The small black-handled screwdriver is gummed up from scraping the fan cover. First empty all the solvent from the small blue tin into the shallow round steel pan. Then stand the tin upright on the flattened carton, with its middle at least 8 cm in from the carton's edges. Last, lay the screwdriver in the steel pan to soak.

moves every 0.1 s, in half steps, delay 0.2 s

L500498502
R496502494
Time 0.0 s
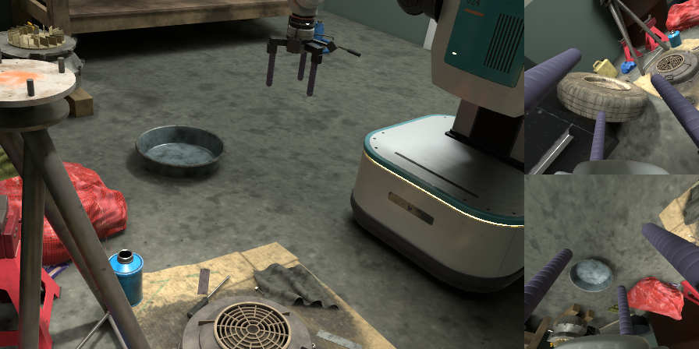C529 R535629608500600500563500422116e568474619 L626613410401507486490542590116e763580476

R490506484498502502500
R479516468496504504500
R469524449494504504500
R459530435490506506500 L500498500
R452536423488508508500
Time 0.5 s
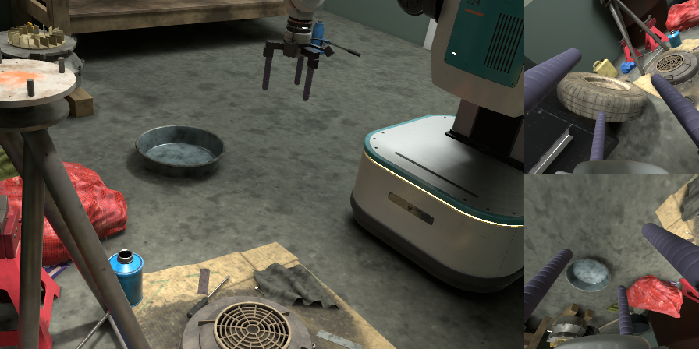C529 R531633600498600498561499421116e562477614 L626613410401507486490542590116e763579476

R448538415486508510500
R446538413486510512500
R446538415484512512500
R446538413484512512500
R446536413482512512500
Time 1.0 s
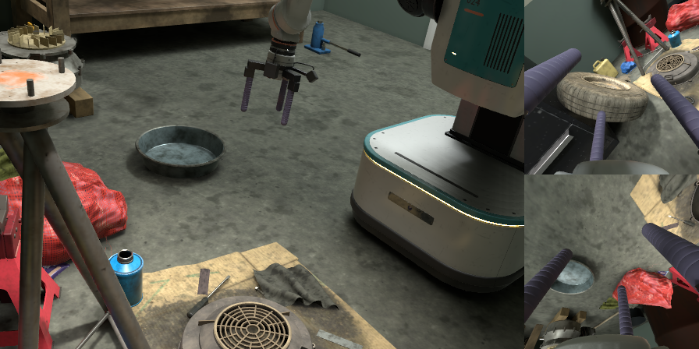C529 R517643578489599487554495416116e548487604 L626613410401507486490542590116e763579476

R446536413482512514497
R444536415482512514500
R444536415482512514500
R444536413482514514500
R446536413482514514500
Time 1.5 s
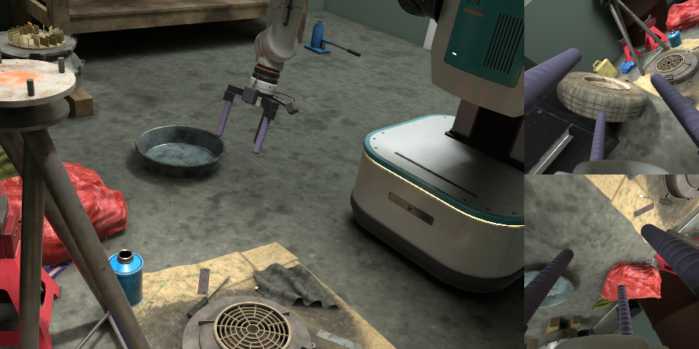C529 R502654554476594474545487411113e538501594 L626613410401507486490542590116e763579476

R446536415482512514500
R444536417482512514500
R444536417484512514500
R444536417484512514500
R444538417484512514500
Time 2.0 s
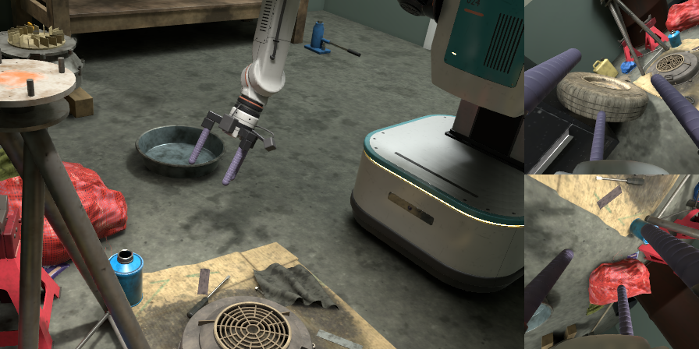C529 R487665530462586464535478409113e531518582 L626613410401507486490542590116e763579476

R444540419484510512500
R442542421486510512500
R442544423486510512500
R445544431488508510500
R451542445490506508500
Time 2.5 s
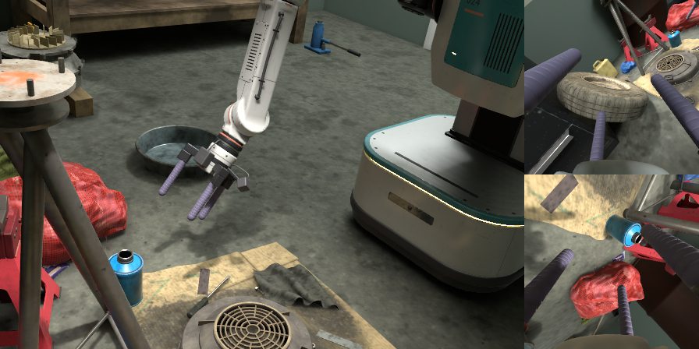C529 R472677508450576458528469409113e529541570 L626613410401507486490542590116e763579476

R463534459492504506500
R474524475496504506500
R484512488498502504500
hold
hold
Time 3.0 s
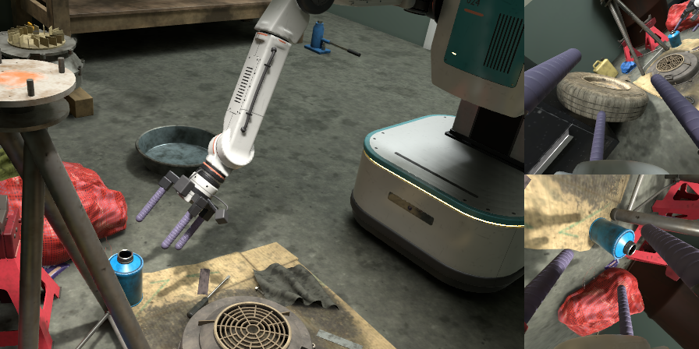C529 R463686498445571456526465410113e531556565 L626613410401507486490542590116e763579476

hold
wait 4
R498496502
hold
R500498500
hold
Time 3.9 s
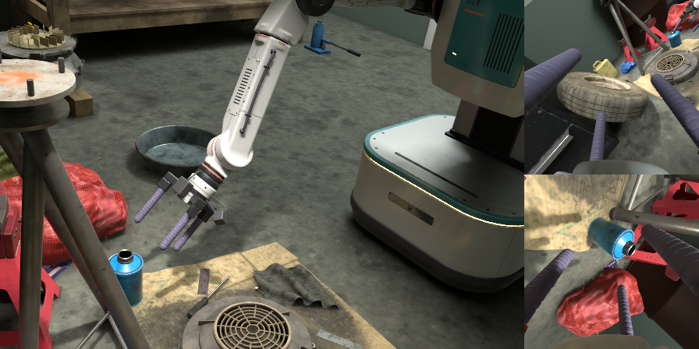C529 R462685498445571456526465410113e531556565 L626613410401507486490542590116e763579476

R498502498
R488516494
R476532486
R470542479
R466544475
R466542477
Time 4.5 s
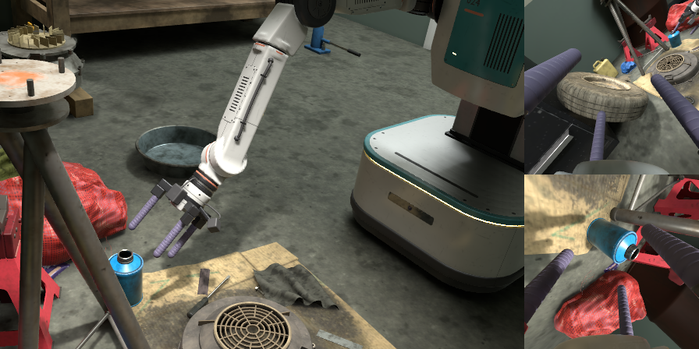C529 R458692495445571456526465410113e532566564 L626613410401507486490542590116e763579476

R468536479
R472530481
R476526488
R484520486
R492510490
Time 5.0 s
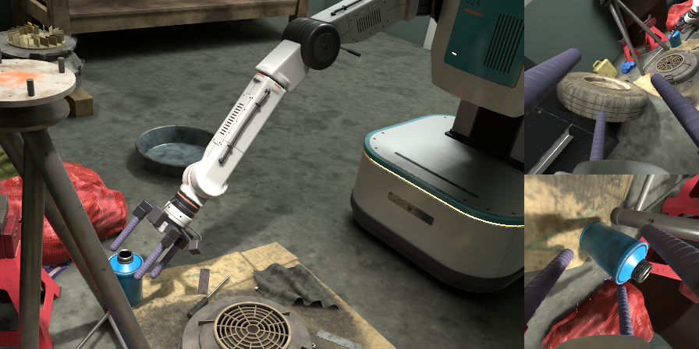C529 R450702489445571456526465410113e539589563 L626613410401507486490542590116e763579476

R498502492
hold
hold
R500496500
R502496500498500500460
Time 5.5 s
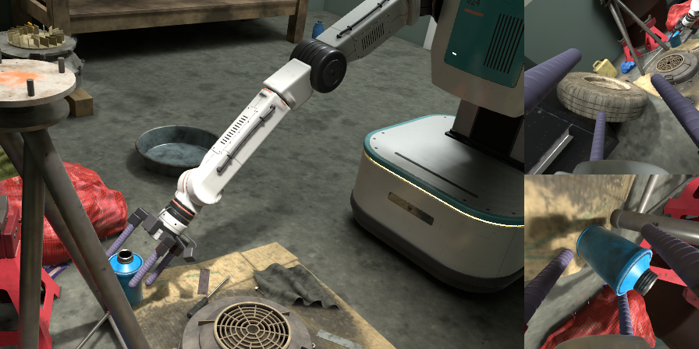C529 R448704488445571456526465410113e544597563 L626613410401507486490542590116e763579476

R502498502498500500460
R500496502500500500460
R502498502500500500460
R500496500500500502471
hold
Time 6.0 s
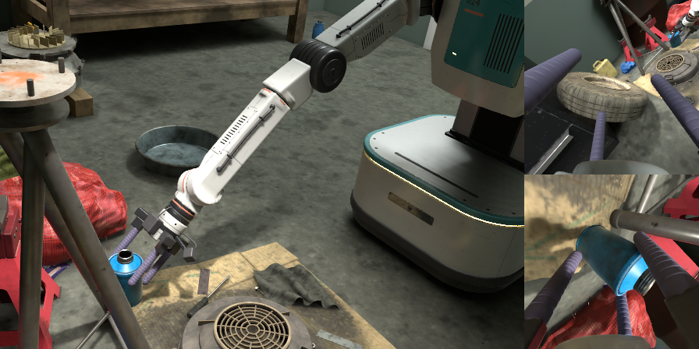C529 R448704488445571456526465410086e543597563 L626613410401507486490542590116e763579476

R502498502500500500500
hold
hold
hold
hold
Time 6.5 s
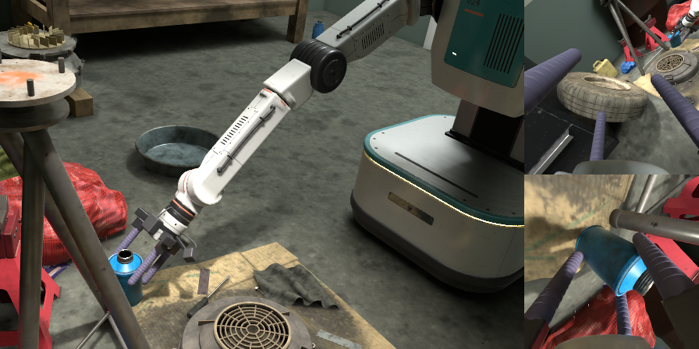C529 R448704488445571456526465410086e544597563 L626613410401507486490542590116e763579476

hold
R504496502
hold
hold
hold
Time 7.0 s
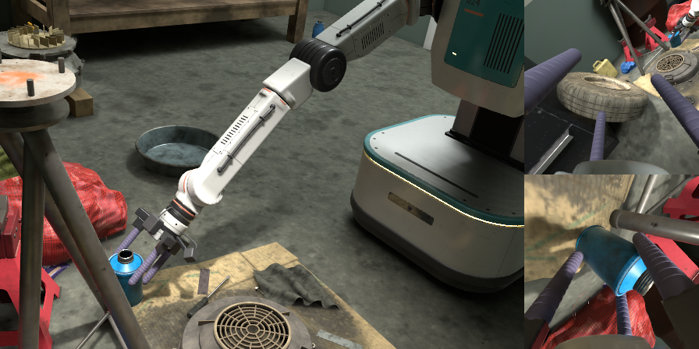C529 R449704488445571456526465410086e543596562 L626613410401507486490542590116e763579476

R498480508
R500462514
R500446516
R504444522
R501440528
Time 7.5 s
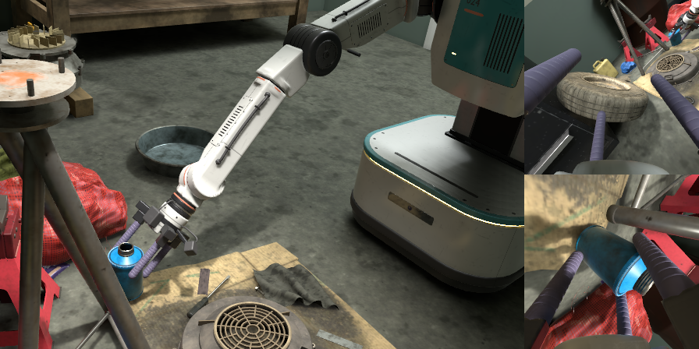C529 R449698490444571456526465410086e537583563 L626613410401507486490542590116e763580476

R499438546500502500500
R499440564500504500500
R500448580500506500500
R502464596500510498500
R502480608500512498500
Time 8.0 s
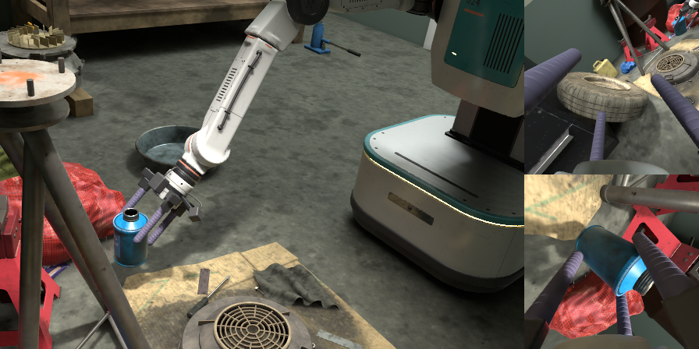C529 R449683504443570458524465409086e527558572 L626613410401507486490542590116e763580477

R500492614500514500500
R500498616500516500500
R500498616500518500500
R500498616500520500500
R502500614500522500500
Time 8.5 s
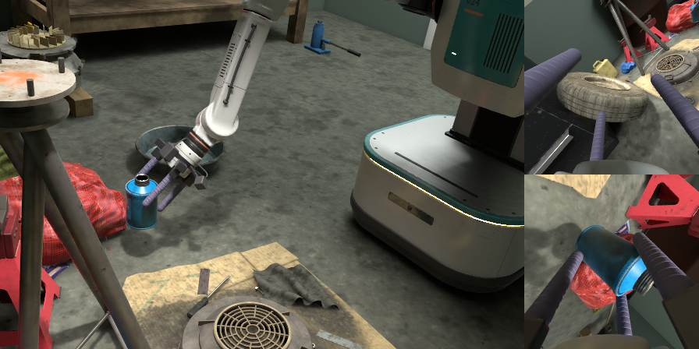C529 R450680534438571466511465407086e520548589 L626613410401507486490542590116e763580476

R500498614500524502500
R500498614500524502500
R502498614500524500500
R504500614500524500500
R502498614502524500500
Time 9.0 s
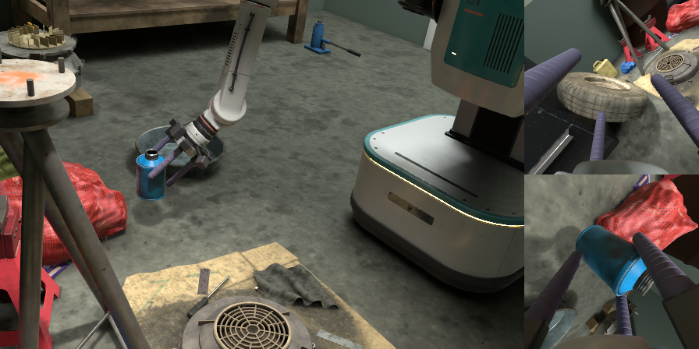C529 R450680566432571480491465407086e518543602 L626613410401507486490542590116e763580476

R502498614502522502500
R502496614506518504500
R502496614510514506500
R502496612516508508500
R502496614520504510500
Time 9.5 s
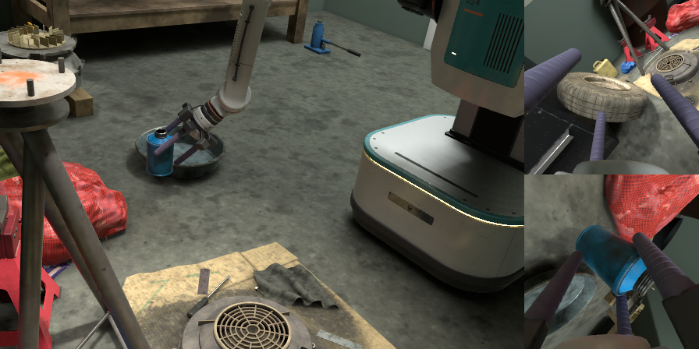C529 R451680597428569495475468409086e518541614 L626613410401507486490542590116e763580476

R502496612524500510500
R502496614526498511500
R502496612528496511500
R502498612528496509500
R502500612528496509500
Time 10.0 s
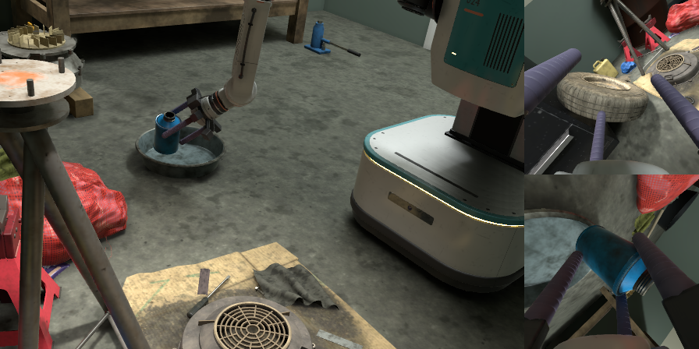C529 R451680628422562510478487403086e517544617 L626613410401507486490543590116e763580476

R502504614526496507500
R504506608522496504500
R502508596516498504500
R502508580510500502500e501528538
R503506562e503516538
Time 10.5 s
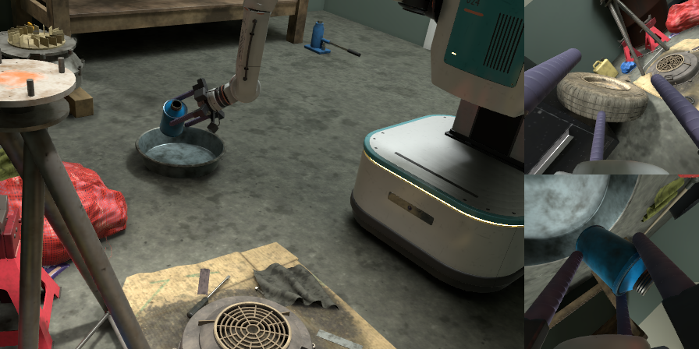C529 R451682658418555519482507402086e516553621 L626613410401507486490543590116e763579476

R503502538e502512520
R502500516
hold
hold
hold
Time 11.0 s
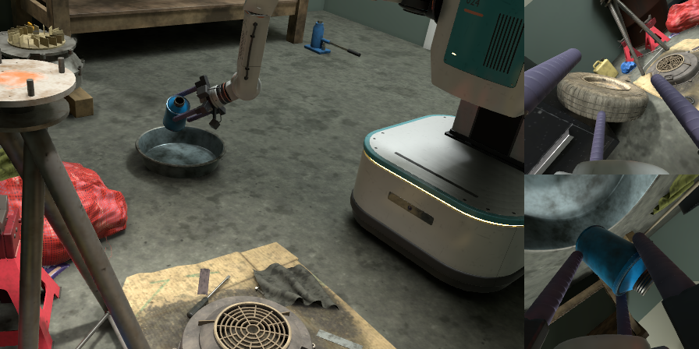C529 R452683667419554520481509402086e517555626 L626613410401507486490543590116e763580476

hold
hold
R498496498
hold
hold
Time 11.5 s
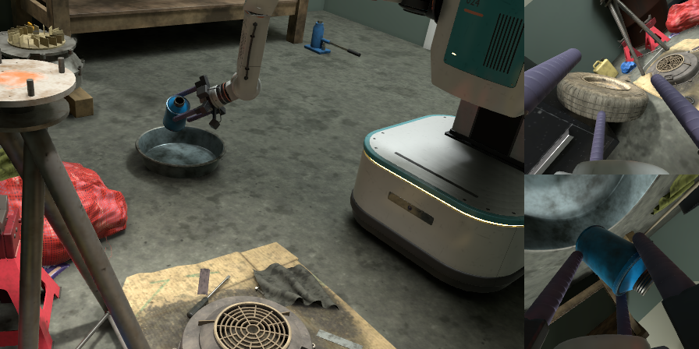C529 R452683667419554520481509402086e517555626 L626613410401507486490543590116e763580476

hold
R498498504510494502500
R496498508518488504500
R496498510524486504500
R494500512530484505500
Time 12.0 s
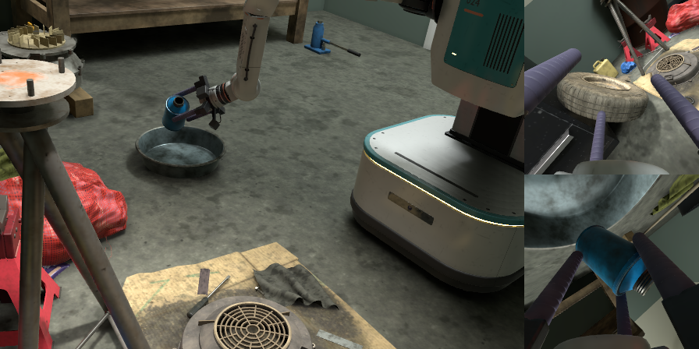C529 R451683667417552520486515402086e517558624 L626613410401507486490543590116e763580476

R492502512534484505500
R492504512534484507500
R494504512534486507500
R494504512534486505500
R494500508534486505500
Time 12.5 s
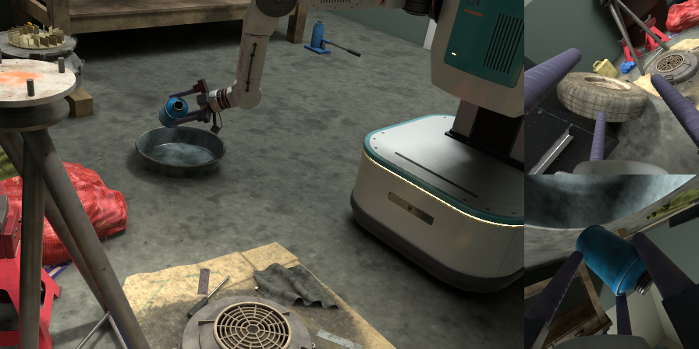C529 R449684671412542522499544410086e517571614 L626613410401507486490543590116e763580476

R494498508534488505500
R494492506534488505500
R494486506534490505500
R494484504530492505500
R496486504528492505500
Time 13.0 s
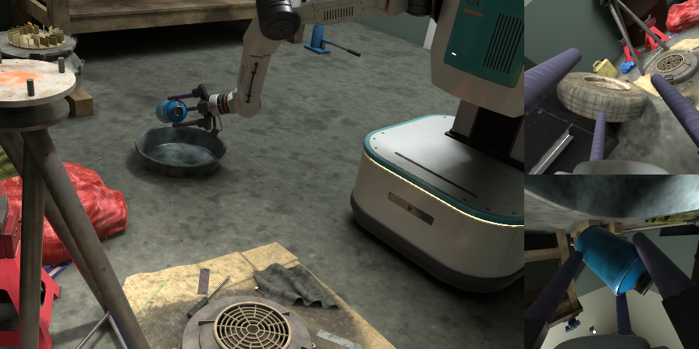C529 R447684673408531522507570429086e520582606 L626613410401507486490543590116e763580476

R498486504526492503500
R498486502524494502500
R496484500522496504500
R496486500522496504500
R498486500524496502500
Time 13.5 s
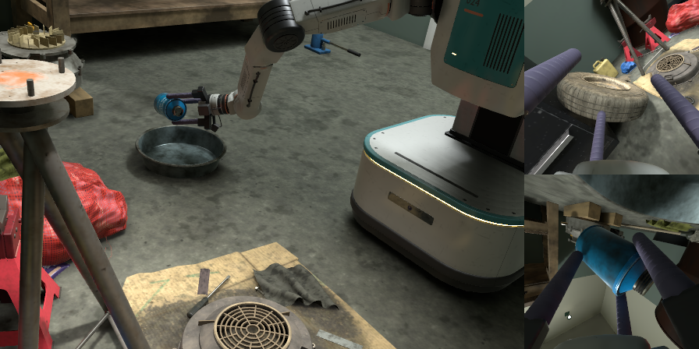C529 R446681673406523523509585449086e522588602 L626613410401507486490543590116e763580476

R500488500524496502500
R498490500522496504500
R498490498522496504500
R500490496524496502500
R498490498524496502500
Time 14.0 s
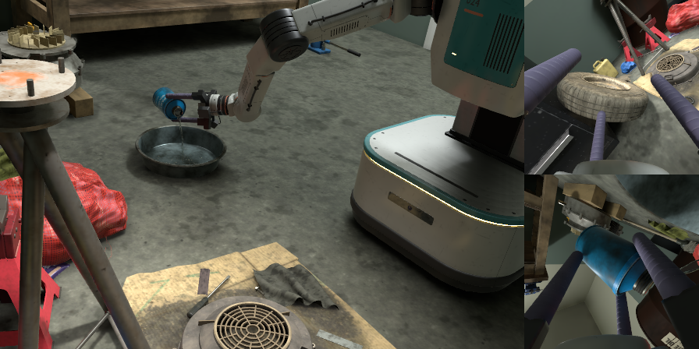C529 R445678673404516523508595469086e525593598 L626613410401507486490543590116e763580476

R498492498522498502500
R500494496522498502500
R500494496524498502500
R500496496524498504500
R500496494522498504500
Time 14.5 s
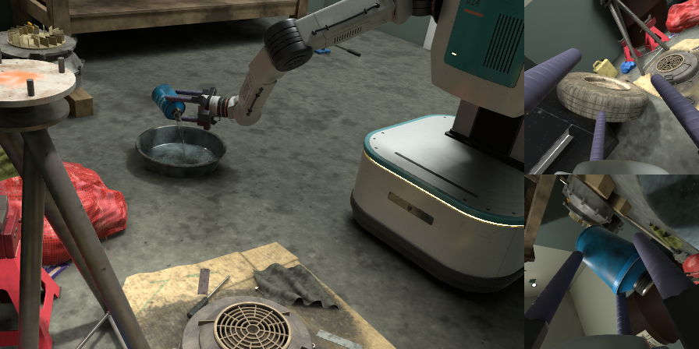C529 R445676672403509524507599492086e528598595 L626613410401507486490542590116e763580476

R500498496524500502500
R500498496524500502500
R502500492526500503500
R502498492528500503500
R502498492528500503500
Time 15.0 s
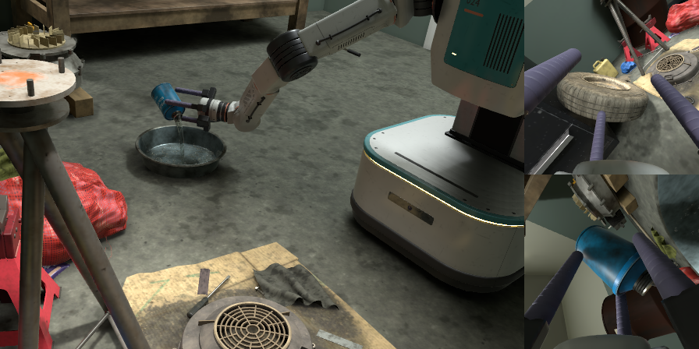C529 R445676671403501524505599515086e532604594 L626613410401507486490542590116e763580476

R500498490530500505500
R502500488532502505500
R502498488534502503500
R502492488536504503500
R502488486536504505500
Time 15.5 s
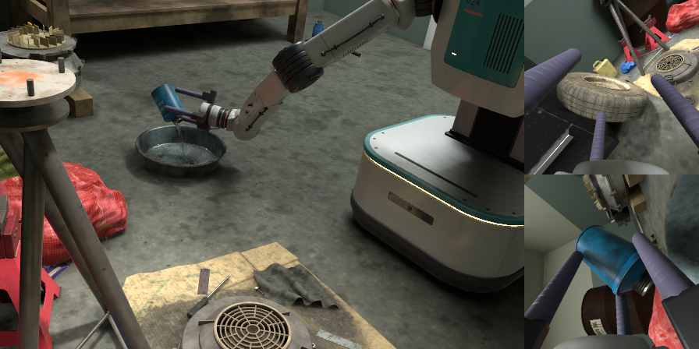C529 R445676668403491524503590544086e537610592 L626613410401507486490542590116e763580476

R504488484536504505500
R504486484536506505500
R502484484536506505500
R504484484536508505500
R504486484536508505500
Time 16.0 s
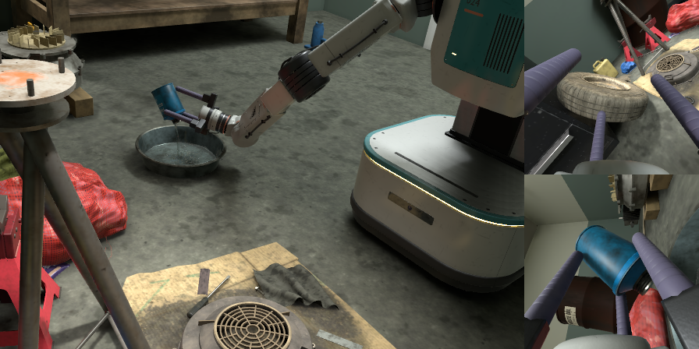C529 R446673663405480523503569572086e541615590 L626613410401507486490542590116e763580476

R502488484532508505500
R502492488526508503500
R502494494516504502500
hold
hold
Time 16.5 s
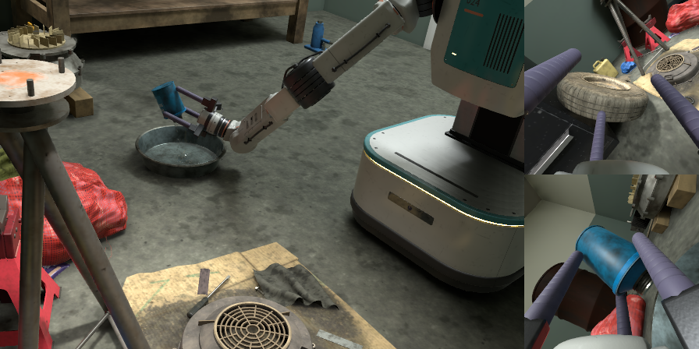C529 R447671660407471523506548587086e544618590 L626613410401507486490542590116e763580476

R500498500
hold
hold
hold
hold
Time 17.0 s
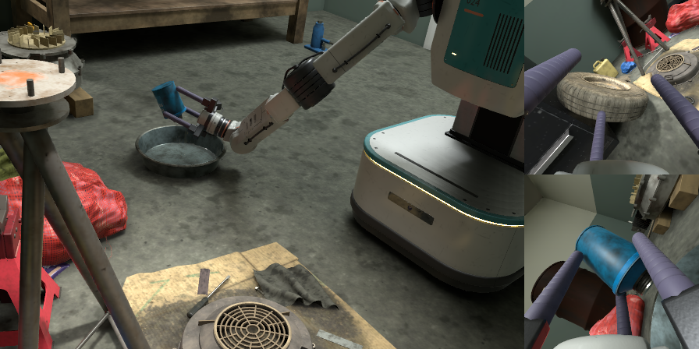C529 R447670660407471522506548588086e544618590 L626613410401507486490542590116e763580476

hold
hold
hold
hold
hold
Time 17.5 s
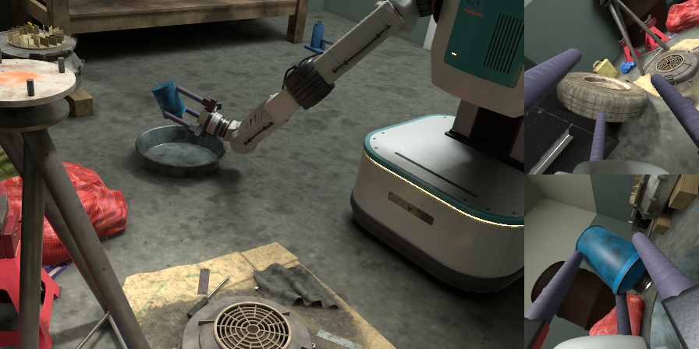C529 R447670660407471522506548588086e544618590 L626613410401507486490542590116e763580476

hold
hold
hold
hold
hold
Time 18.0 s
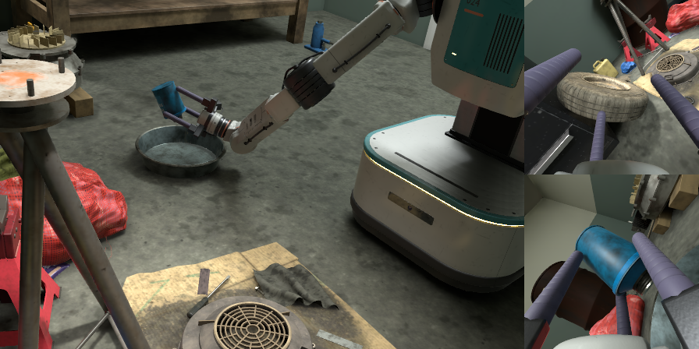C529 R447670660407471522506548588086e544618590 L626613410401507486490542590116e763580476

hold
hold
hold
hold
hold
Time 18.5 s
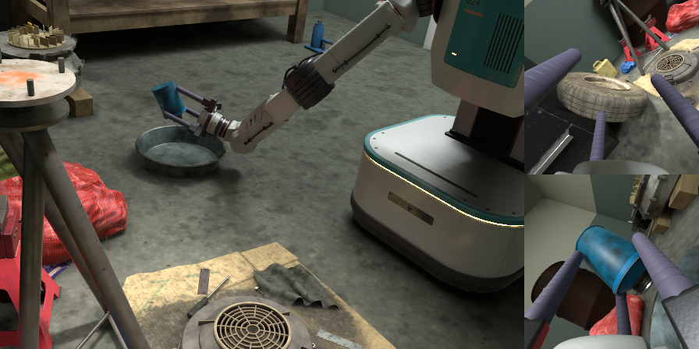C529 R447670660407471522506548588086e544618590 L626613410401507486490542590116e763580476

hold
hold
hold
hold
hold
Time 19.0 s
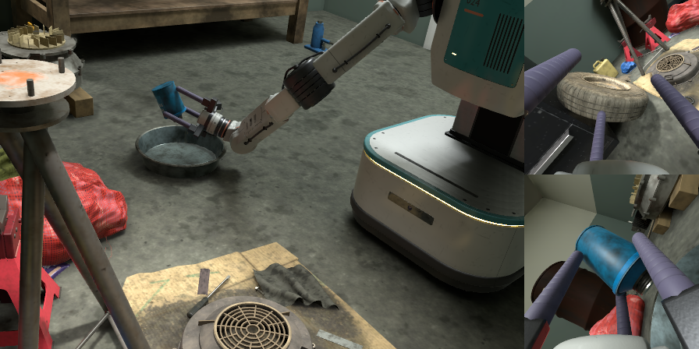C529 R447670660407471522506548588086e544618590 L626613410401507486490542590116e763580476

hold
hold
hold
hold
hold
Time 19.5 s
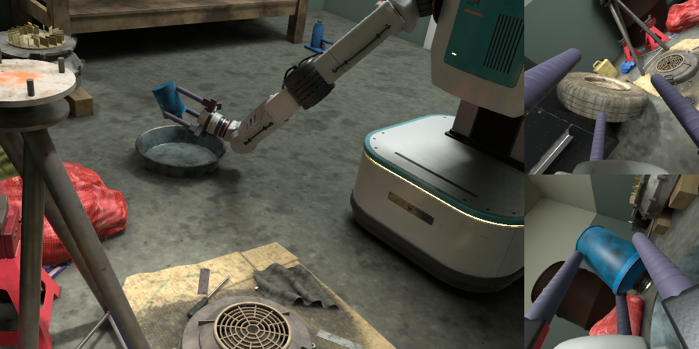C529 R447670660407471522506548588086e544618590 L626613410401507486490542590116e763580476

hold
hold
hold
hold
hold
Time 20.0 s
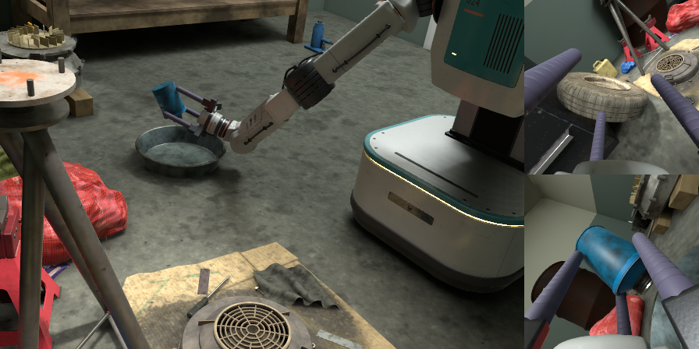C529 R447670660407471522506548588086e544618590 L626613410401507486490542590116e763580476

hold
hold
R500500498494498498500
R500500496486494498500
R500500492476490498500
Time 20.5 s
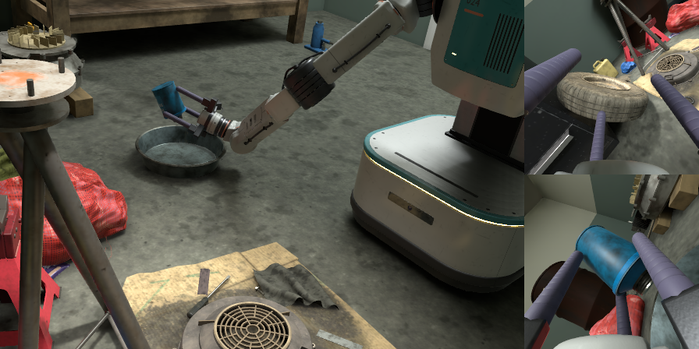C529 R447671660407472522506549587086e544618589 L626613410401507486490542590116e763580476

R500500490470488497500
R498500490468486495500
R498502490466484495500
R500502488466486495500
R502500486466486493500
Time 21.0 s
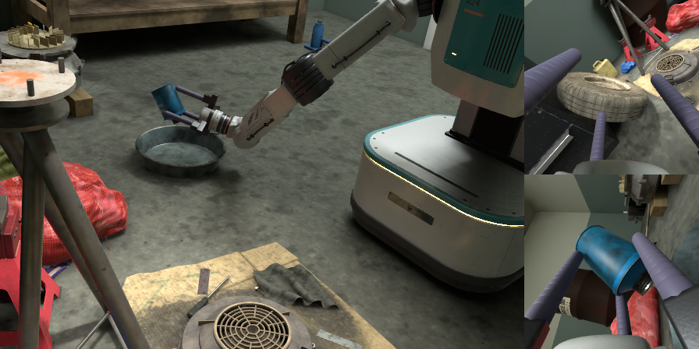C529 R447671657404480518498571570086e542614586 L626613410401507486490542590116e763580476

R502498476466486493500
R503498468466486493500
R503500460466486493500
R505500458466488493500
R505498458466488491500
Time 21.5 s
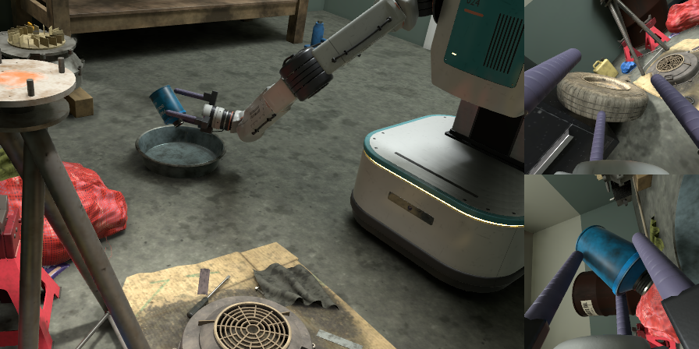C529 R447671650401491509496590543086e540608580 L626613410401507486490542590116e763580476

R505498460468488491500
R503500460468488489500
R503500458466488489500
R505500458466488489500
R505500454466488487500
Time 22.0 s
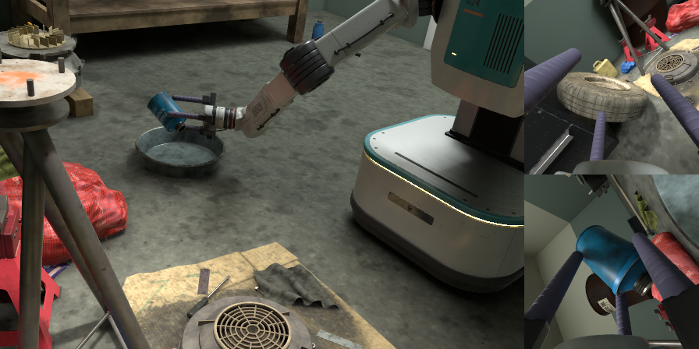C529 R449671638400502500502599513086e539602574 L626613410401507486490542590116e763580476

R507500442466488487500
R509500426468490485500
R510504418468492485500
R510504412468490483500
R512504412468490483500
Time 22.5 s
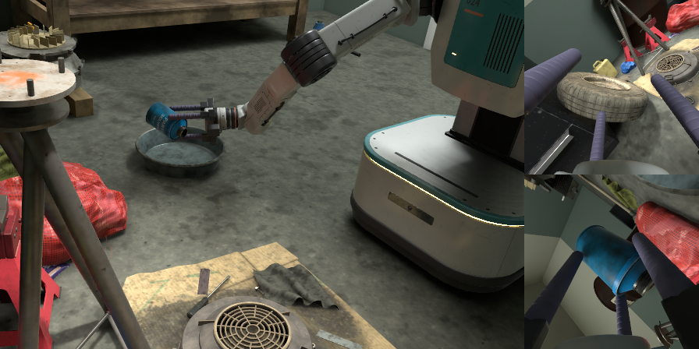C529 R451672620402513488515597482085e539593566 L626613410401507486490542590116e763580476

R512506408468492481500e499452474
R512508410468494481500
R512506408468494479500
R512508408470494479500
R512508408470494479500
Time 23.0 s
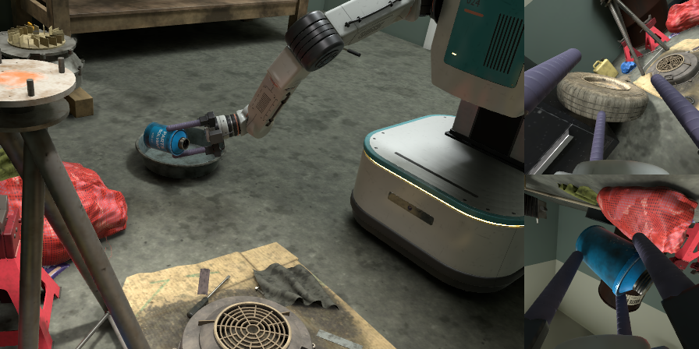C529 R454674595406525476534583456085e539580558 L626613410401507486490542590116e763580476

R514510406470494477500
R514508406470496475500
R512508406473498473500
R512508406473498473500
R514508404473500473500
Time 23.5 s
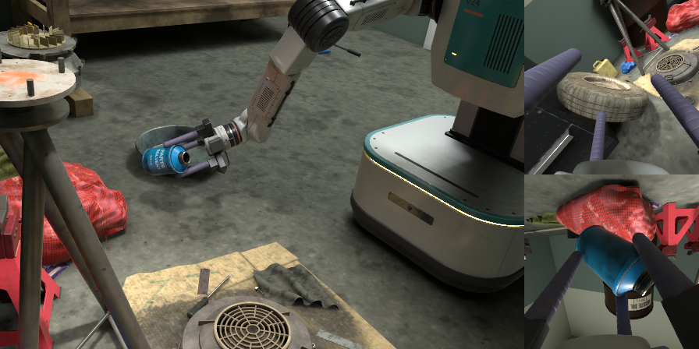C529 R458677570414536464551559437085e538567555 L626613410401507486490542590116e763580476

R516508402475500473500
R514506402477502472500
R514508404477504472500
R514508402477504472500
R516508402479506470500
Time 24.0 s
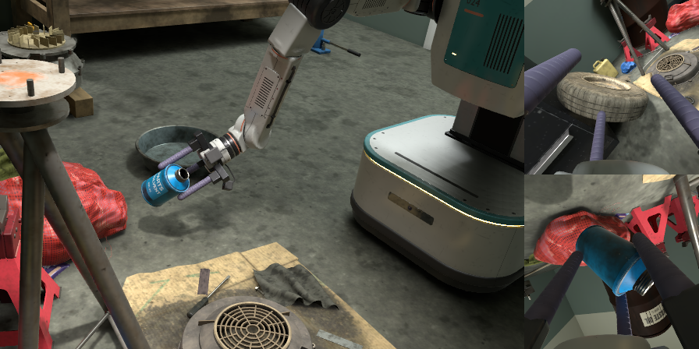C529 R461679543424547456560528425085e537556557 L626613410401507486490542590116e763580476

R516506402479508470500
R516506400481508470500
R516508402483510470500
R514506402483512470500
R516508402483514470500
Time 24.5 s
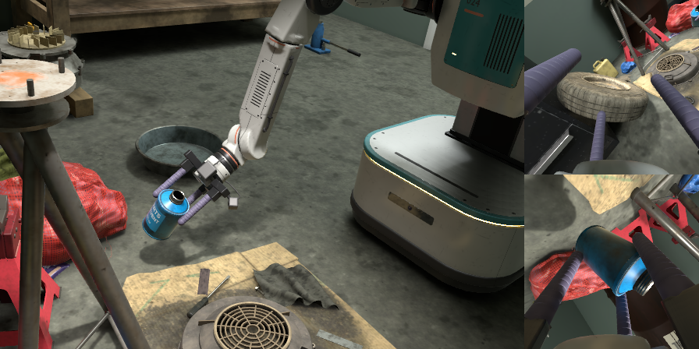C529 R466682515435559452557495418085e535551559 L626613410401507486490542590116e763580476

R516510404485514470500
R516520408485516470500
R514534416487516472500
R509552440490512480500
R507564464494508488500
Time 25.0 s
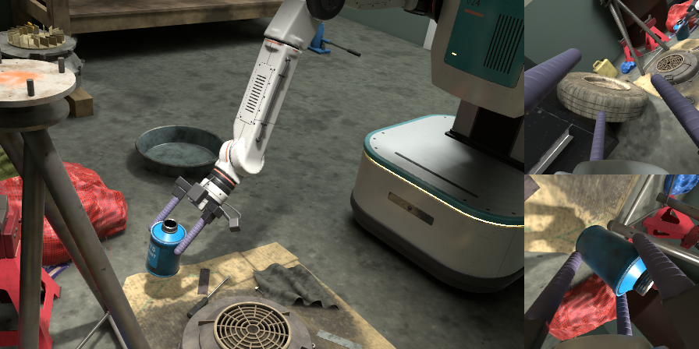C529 R470688489446569452539469413085e536559558 L626613410401507486490542590116e763580476

R504560484496504494500
R502546496
R500530502
R500520504
R500510502
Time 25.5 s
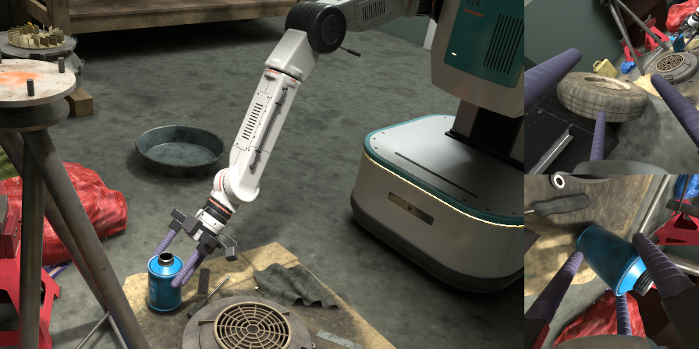C529 R470702484449571452533465413085e538576558 L626613410401507486490542590116e763580476

R502504502500500500525
R500500500
hold
hold
hold
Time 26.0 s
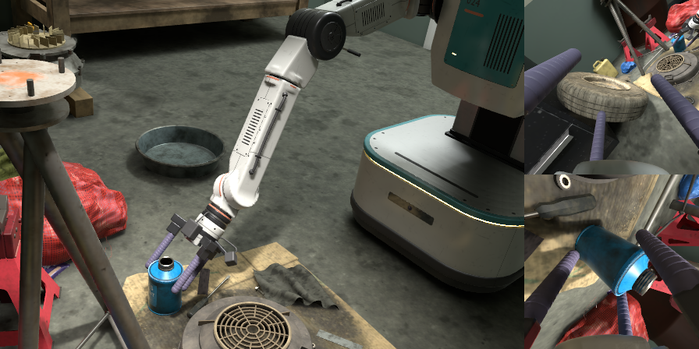C529 R470704484449571452533465413111e539578558 L626613410401507486490542590116e763580476

hold
hold
hold
hold
hold
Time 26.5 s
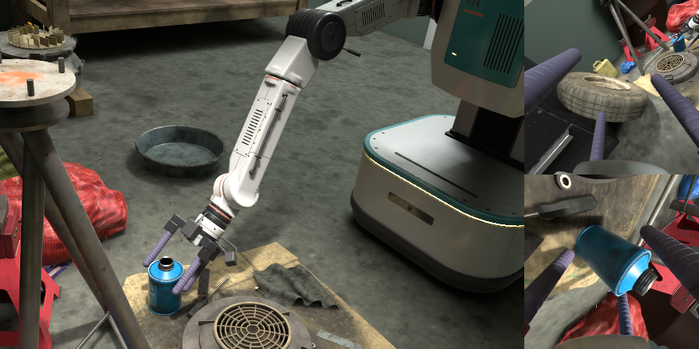C529 R470704484449571452533465413111e539578558 L626613410401507486490542590116e763580476

hold
R514480512
R526462525
R531454531496506494500
R535460531492510486500
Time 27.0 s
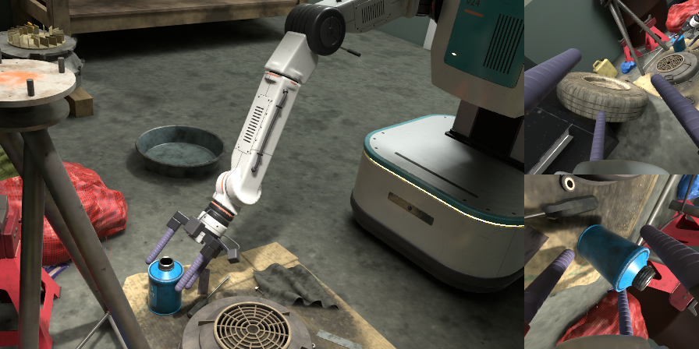C529 R473700487448571452534465413111e537571558 L626613410401507486490542590116e763580476

R536468523486514482500
R534480517482518476481
R536492513483520474500
R536498511483520474460
R536506507483520474460
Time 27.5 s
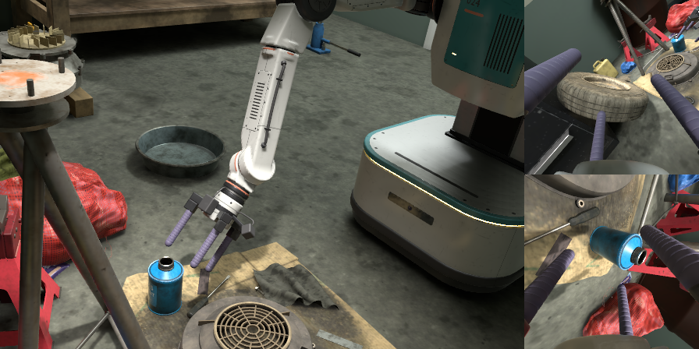C529 R483693493454573450513450415110e530559567 L626613410401507486490542590116e763580476

R534510505483520474460
R534512503483520474469
R534514503482520476481
R534518501482518476500
R526518501482518476500
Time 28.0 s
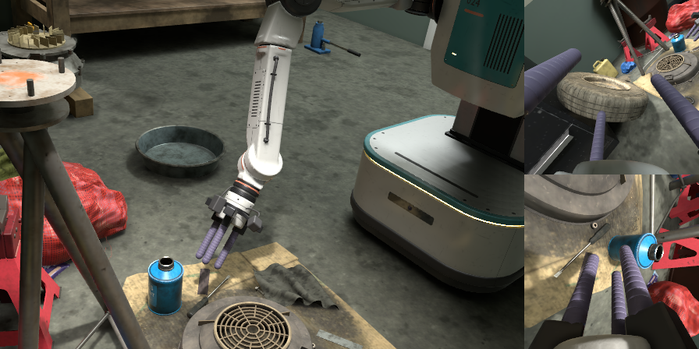C529 R492696494462575446483437424034e524564578 L626613410401507486490542590116e763580476

R514518500484514480500
R506516500488510486500
hold
R502500500
hold
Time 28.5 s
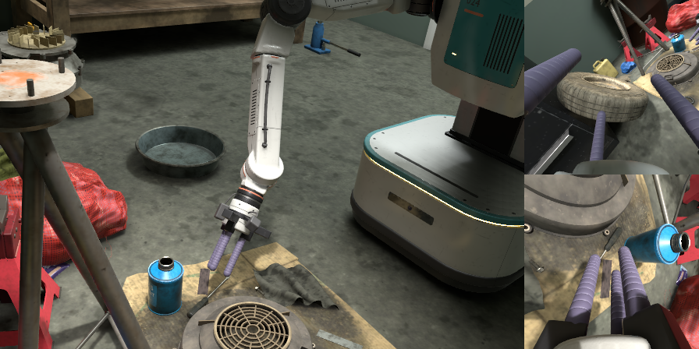C529 R496701494467574442464433435034e522572587 L626613410401507486490542590116e763580476

hold
R492510486
R485524472
R483536462500502500500
R481540460
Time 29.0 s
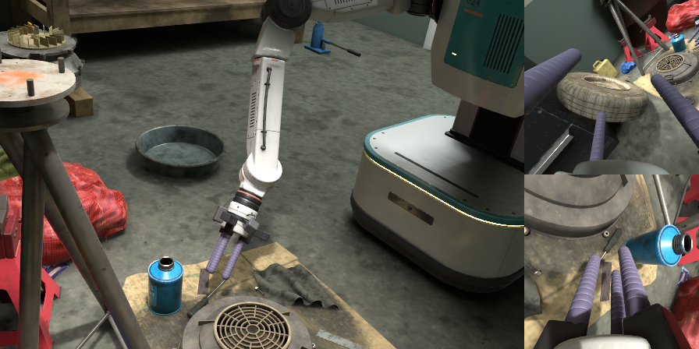C529 R495704491468574442464433435034e524576584 L626613410401507486490542590116e763580476

R485540468
R486536480
R492526488
R496516492
R496508496
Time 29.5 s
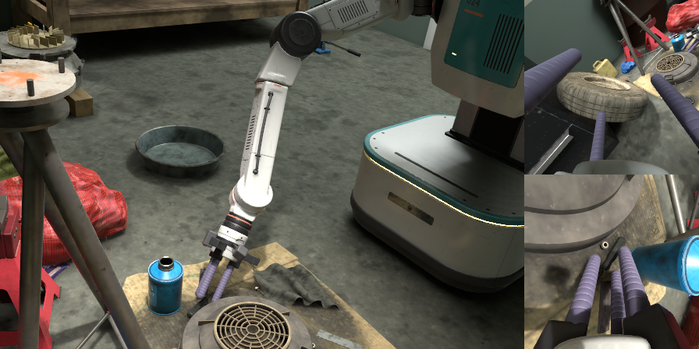C529 R491714483467574442463433435034e530588577 L626613410401507486490542590116e763580476

R498504498
R498502498
hold
R500502498500500500466
hold
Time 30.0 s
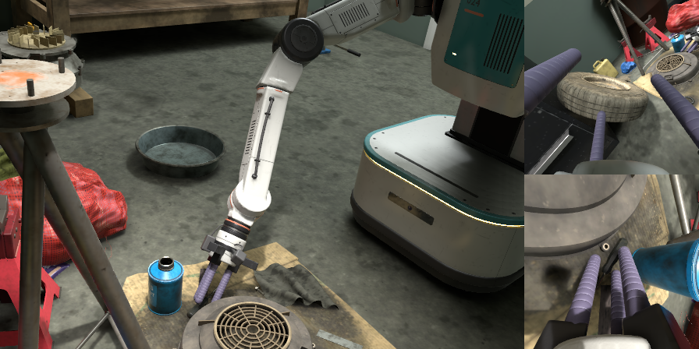C529 R490715483467575442463433435034e531590576 L626613410401507486490542590116e763580476

hold
hold
hold
hold
hold
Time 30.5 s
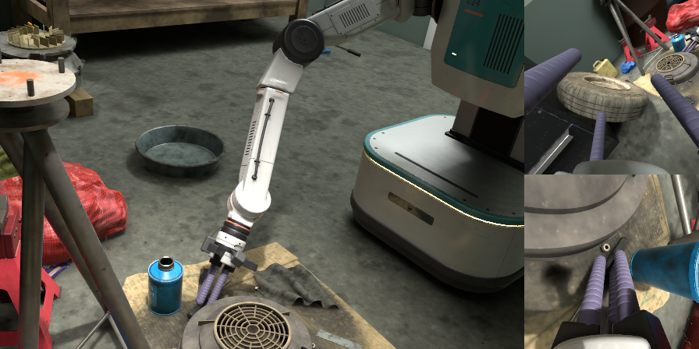C529 R490716482467575442463433435018e532590576 L626613410401507486490542590116e763580476

hold
R502478504
R504458512
R504434522
R503422536502500498500
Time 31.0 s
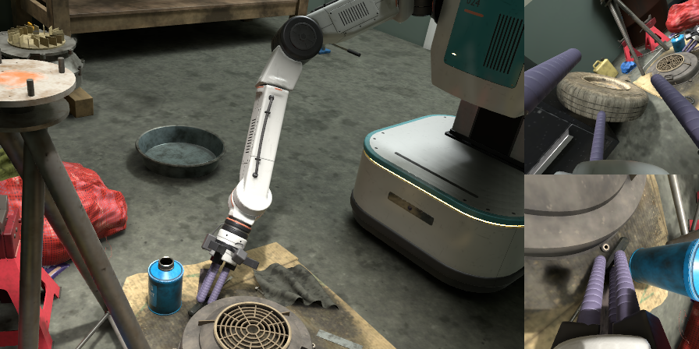C529 R491711483467574442464433435018e529585577 L626613410401507486490542590116e763580476

R491434562504500496500
R476456586508502494500
R470474597510506494500
R468480603510512492500
R468488605512516490500
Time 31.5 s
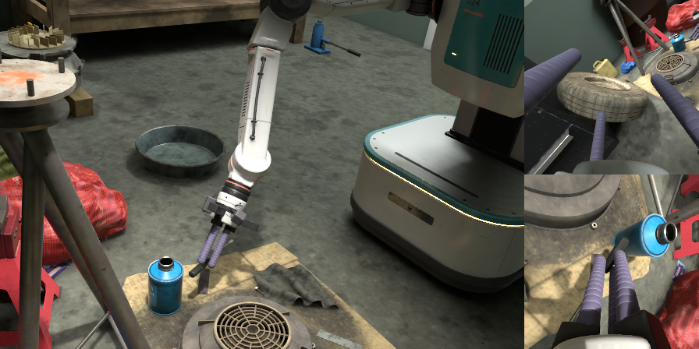C529 R487697502468578447460438433018e520565588 L626613410401507486490542590116e763580476

R468492607514518490500
R470494609514522490500
R472496609512526490500
R474498607510528492500
R474500609508530494500
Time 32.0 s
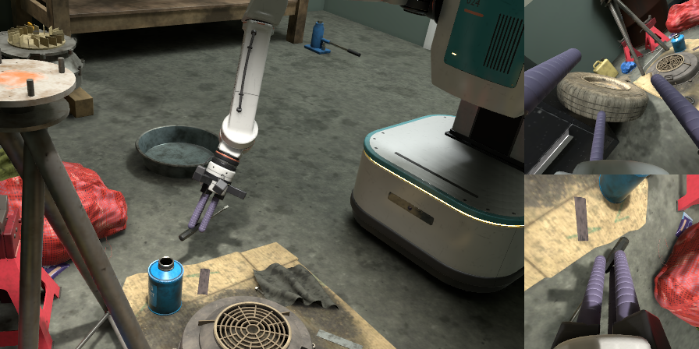C529 R479695531467586462443449436018e518553597 L626613410401507486490542590116e763580476

R472500609504534496500
R472498607502534498500
R474498607500534500500
R472498605498536504500e497498556
R472498605498536508500e499502560
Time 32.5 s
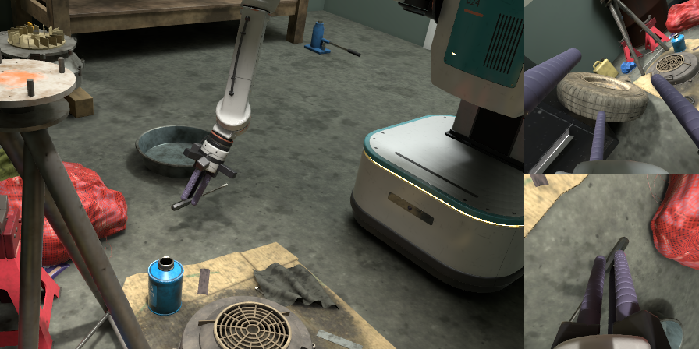C529 R472695560460588476424453455018e517548610 L626613410401507486490542590116e763580476

R472496601498534510500
R474498603498534510500
R474498605498536510500
R472496607498534510500
R472496607498532510500
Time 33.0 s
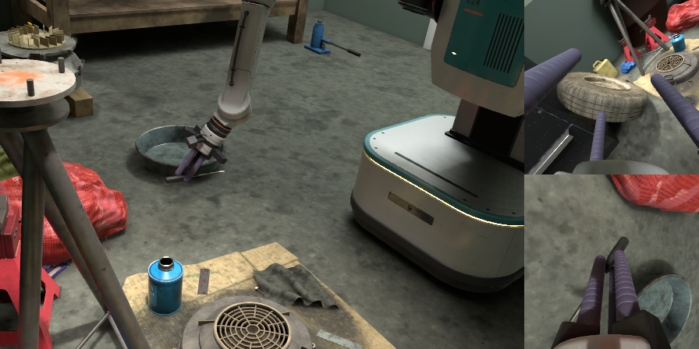C529 R464695589447584490417446484018e517550628 L626613410401507486490542590116e763579476

R474498607500532508500
R476498608502530506500
R476498606502526504500
R476498606500524502500
R476498606500522500500
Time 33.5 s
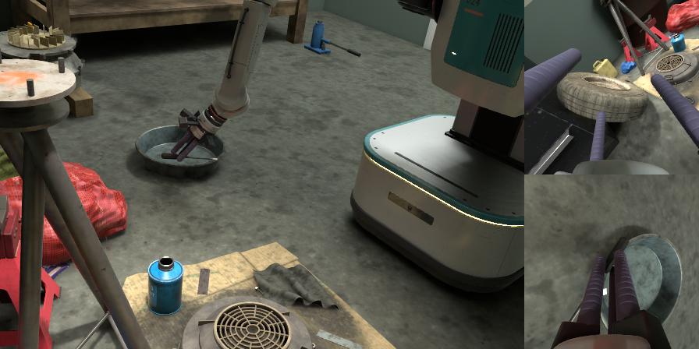C529 R457694619441581506419441507018e520552642 L626613410401507486490542590116e763579476

R476498604500518500500
R478500602500512500500
R478500594500508500500
R483500574
R489498552500502500500
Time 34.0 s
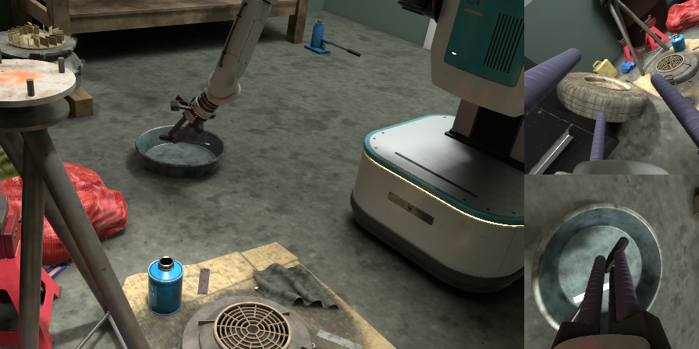C529 R450695647443581514421441519018e525554653 L626613410401507486490543590116e763579476

R495498526
hold
hold
hold
R500518500
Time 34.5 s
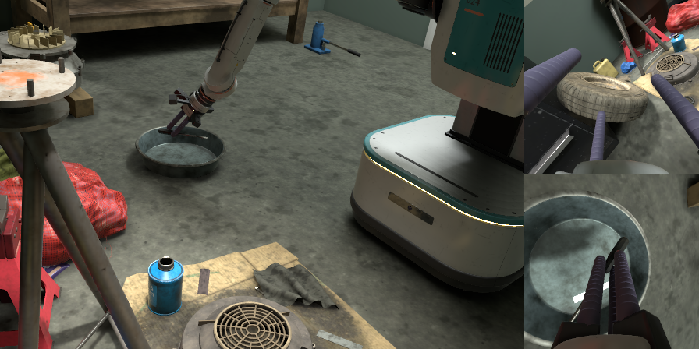C529 R449695654443581514421442520018e526555656 L626613410401507486490543590116e763579476

R500538500
R500554500e485546464
R500558500e483550454
R502554498
R502544500
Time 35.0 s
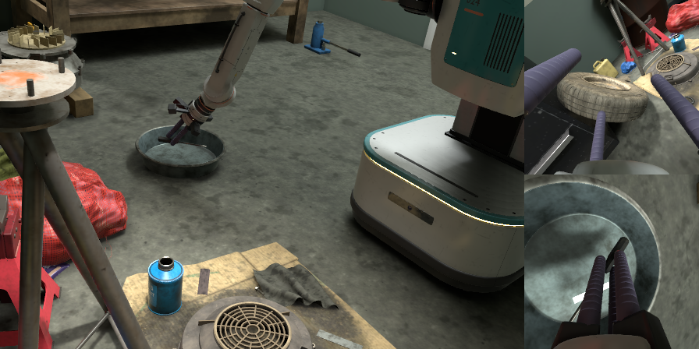C529 R449706654443581514421442520018e523564650 L626613410401507486490543590116e763579476

R500530500
R500520500
R500510500
R500504500500500500520
hold
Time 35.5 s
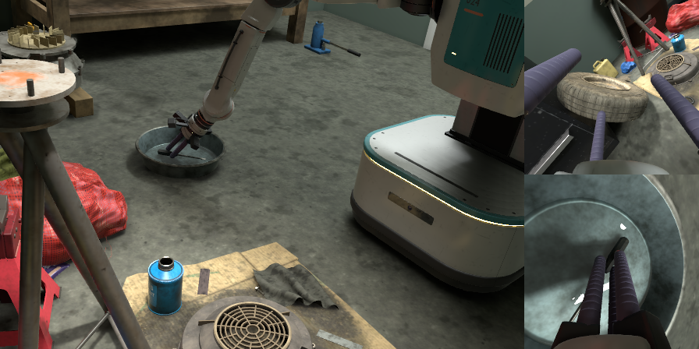C529 R449715654443581514421442520018e523573647 L626613410401507486490543590116e763579476

hold
hold
hold
hold
hold
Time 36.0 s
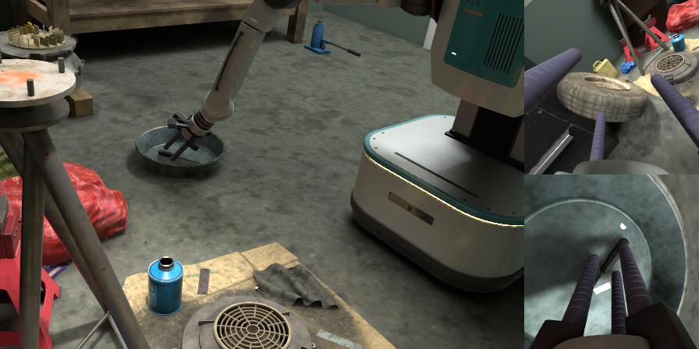C529 R449715654443581514421442520038e523573646 L626613410401507486490543590116e763580476

R500480500
R500462500
R500448502
R500442502500500500517
R500438500e506446524
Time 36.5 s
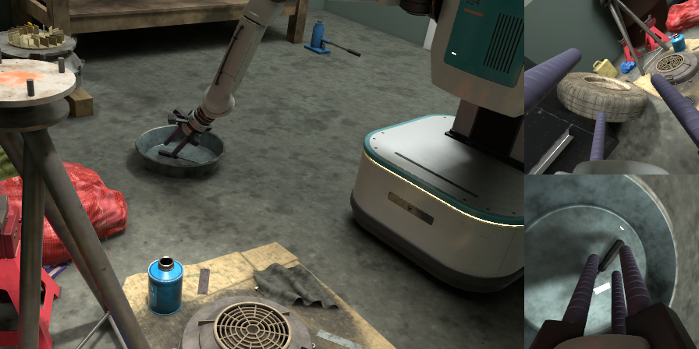C529 R449708654443581514421442520038e523566649 L626613410401507486490543590116e763580476

R500438502e513450536
R500440500500500500515e519458540 Le498500498
R500444500e515458528
R500446498e506454506
R498444500e500446490
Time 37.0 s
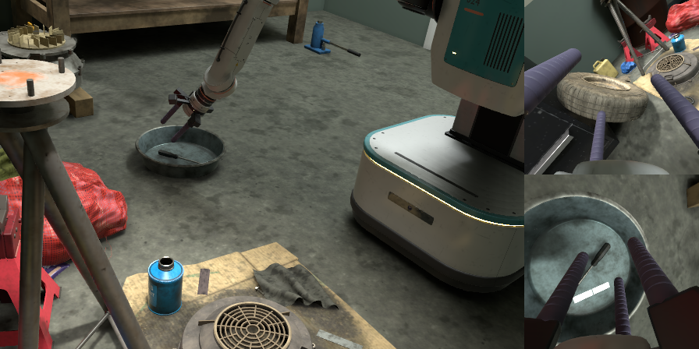C529 R449692654443581514421442520070e527553658 L626613410401507486490542590116e763580476

R500448502
R500454500
R500472500
R500488500
hold
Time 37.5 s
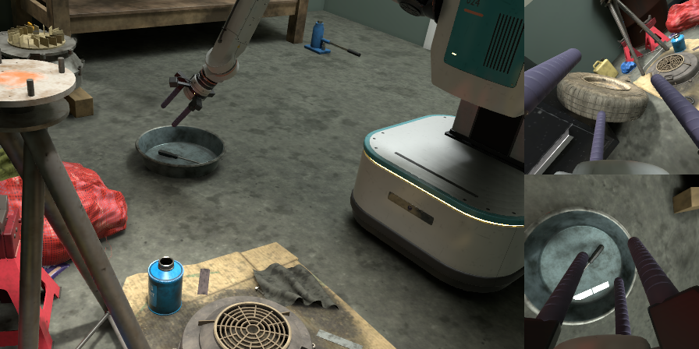C529 R449680654443581514421441520070e528541657 L626613410401507486490543590116e763580476

hold
hold
hold
hold
hold
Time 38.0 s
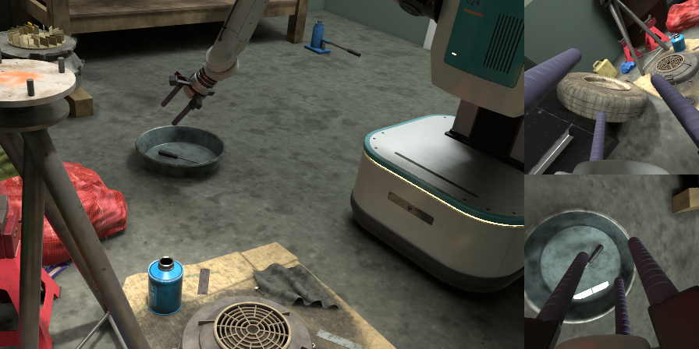C529 R449680654443581514421442520070e528541657 L626613410401507486490543590116e763580476

hold
hold
hold
hold
hold
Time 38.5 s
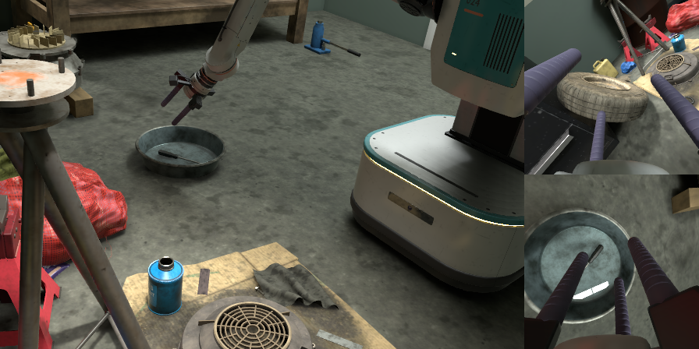C529 R449680654443581514421442520070e528541657 L626613410401507486490543590116e763580476

hold
hold
hold
hold
hold
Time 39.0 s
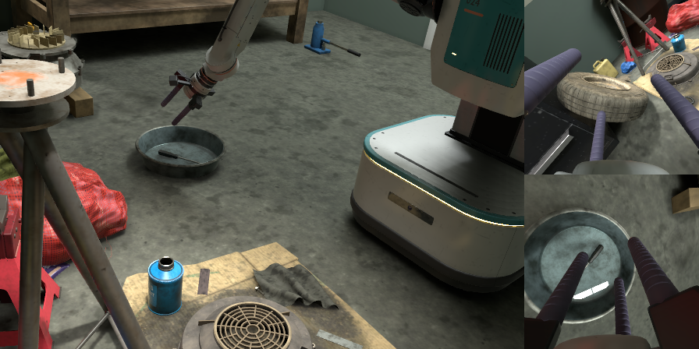C529 R449680654443581514421442520070e528541657 L626613410401507486490543590116e763580476

done
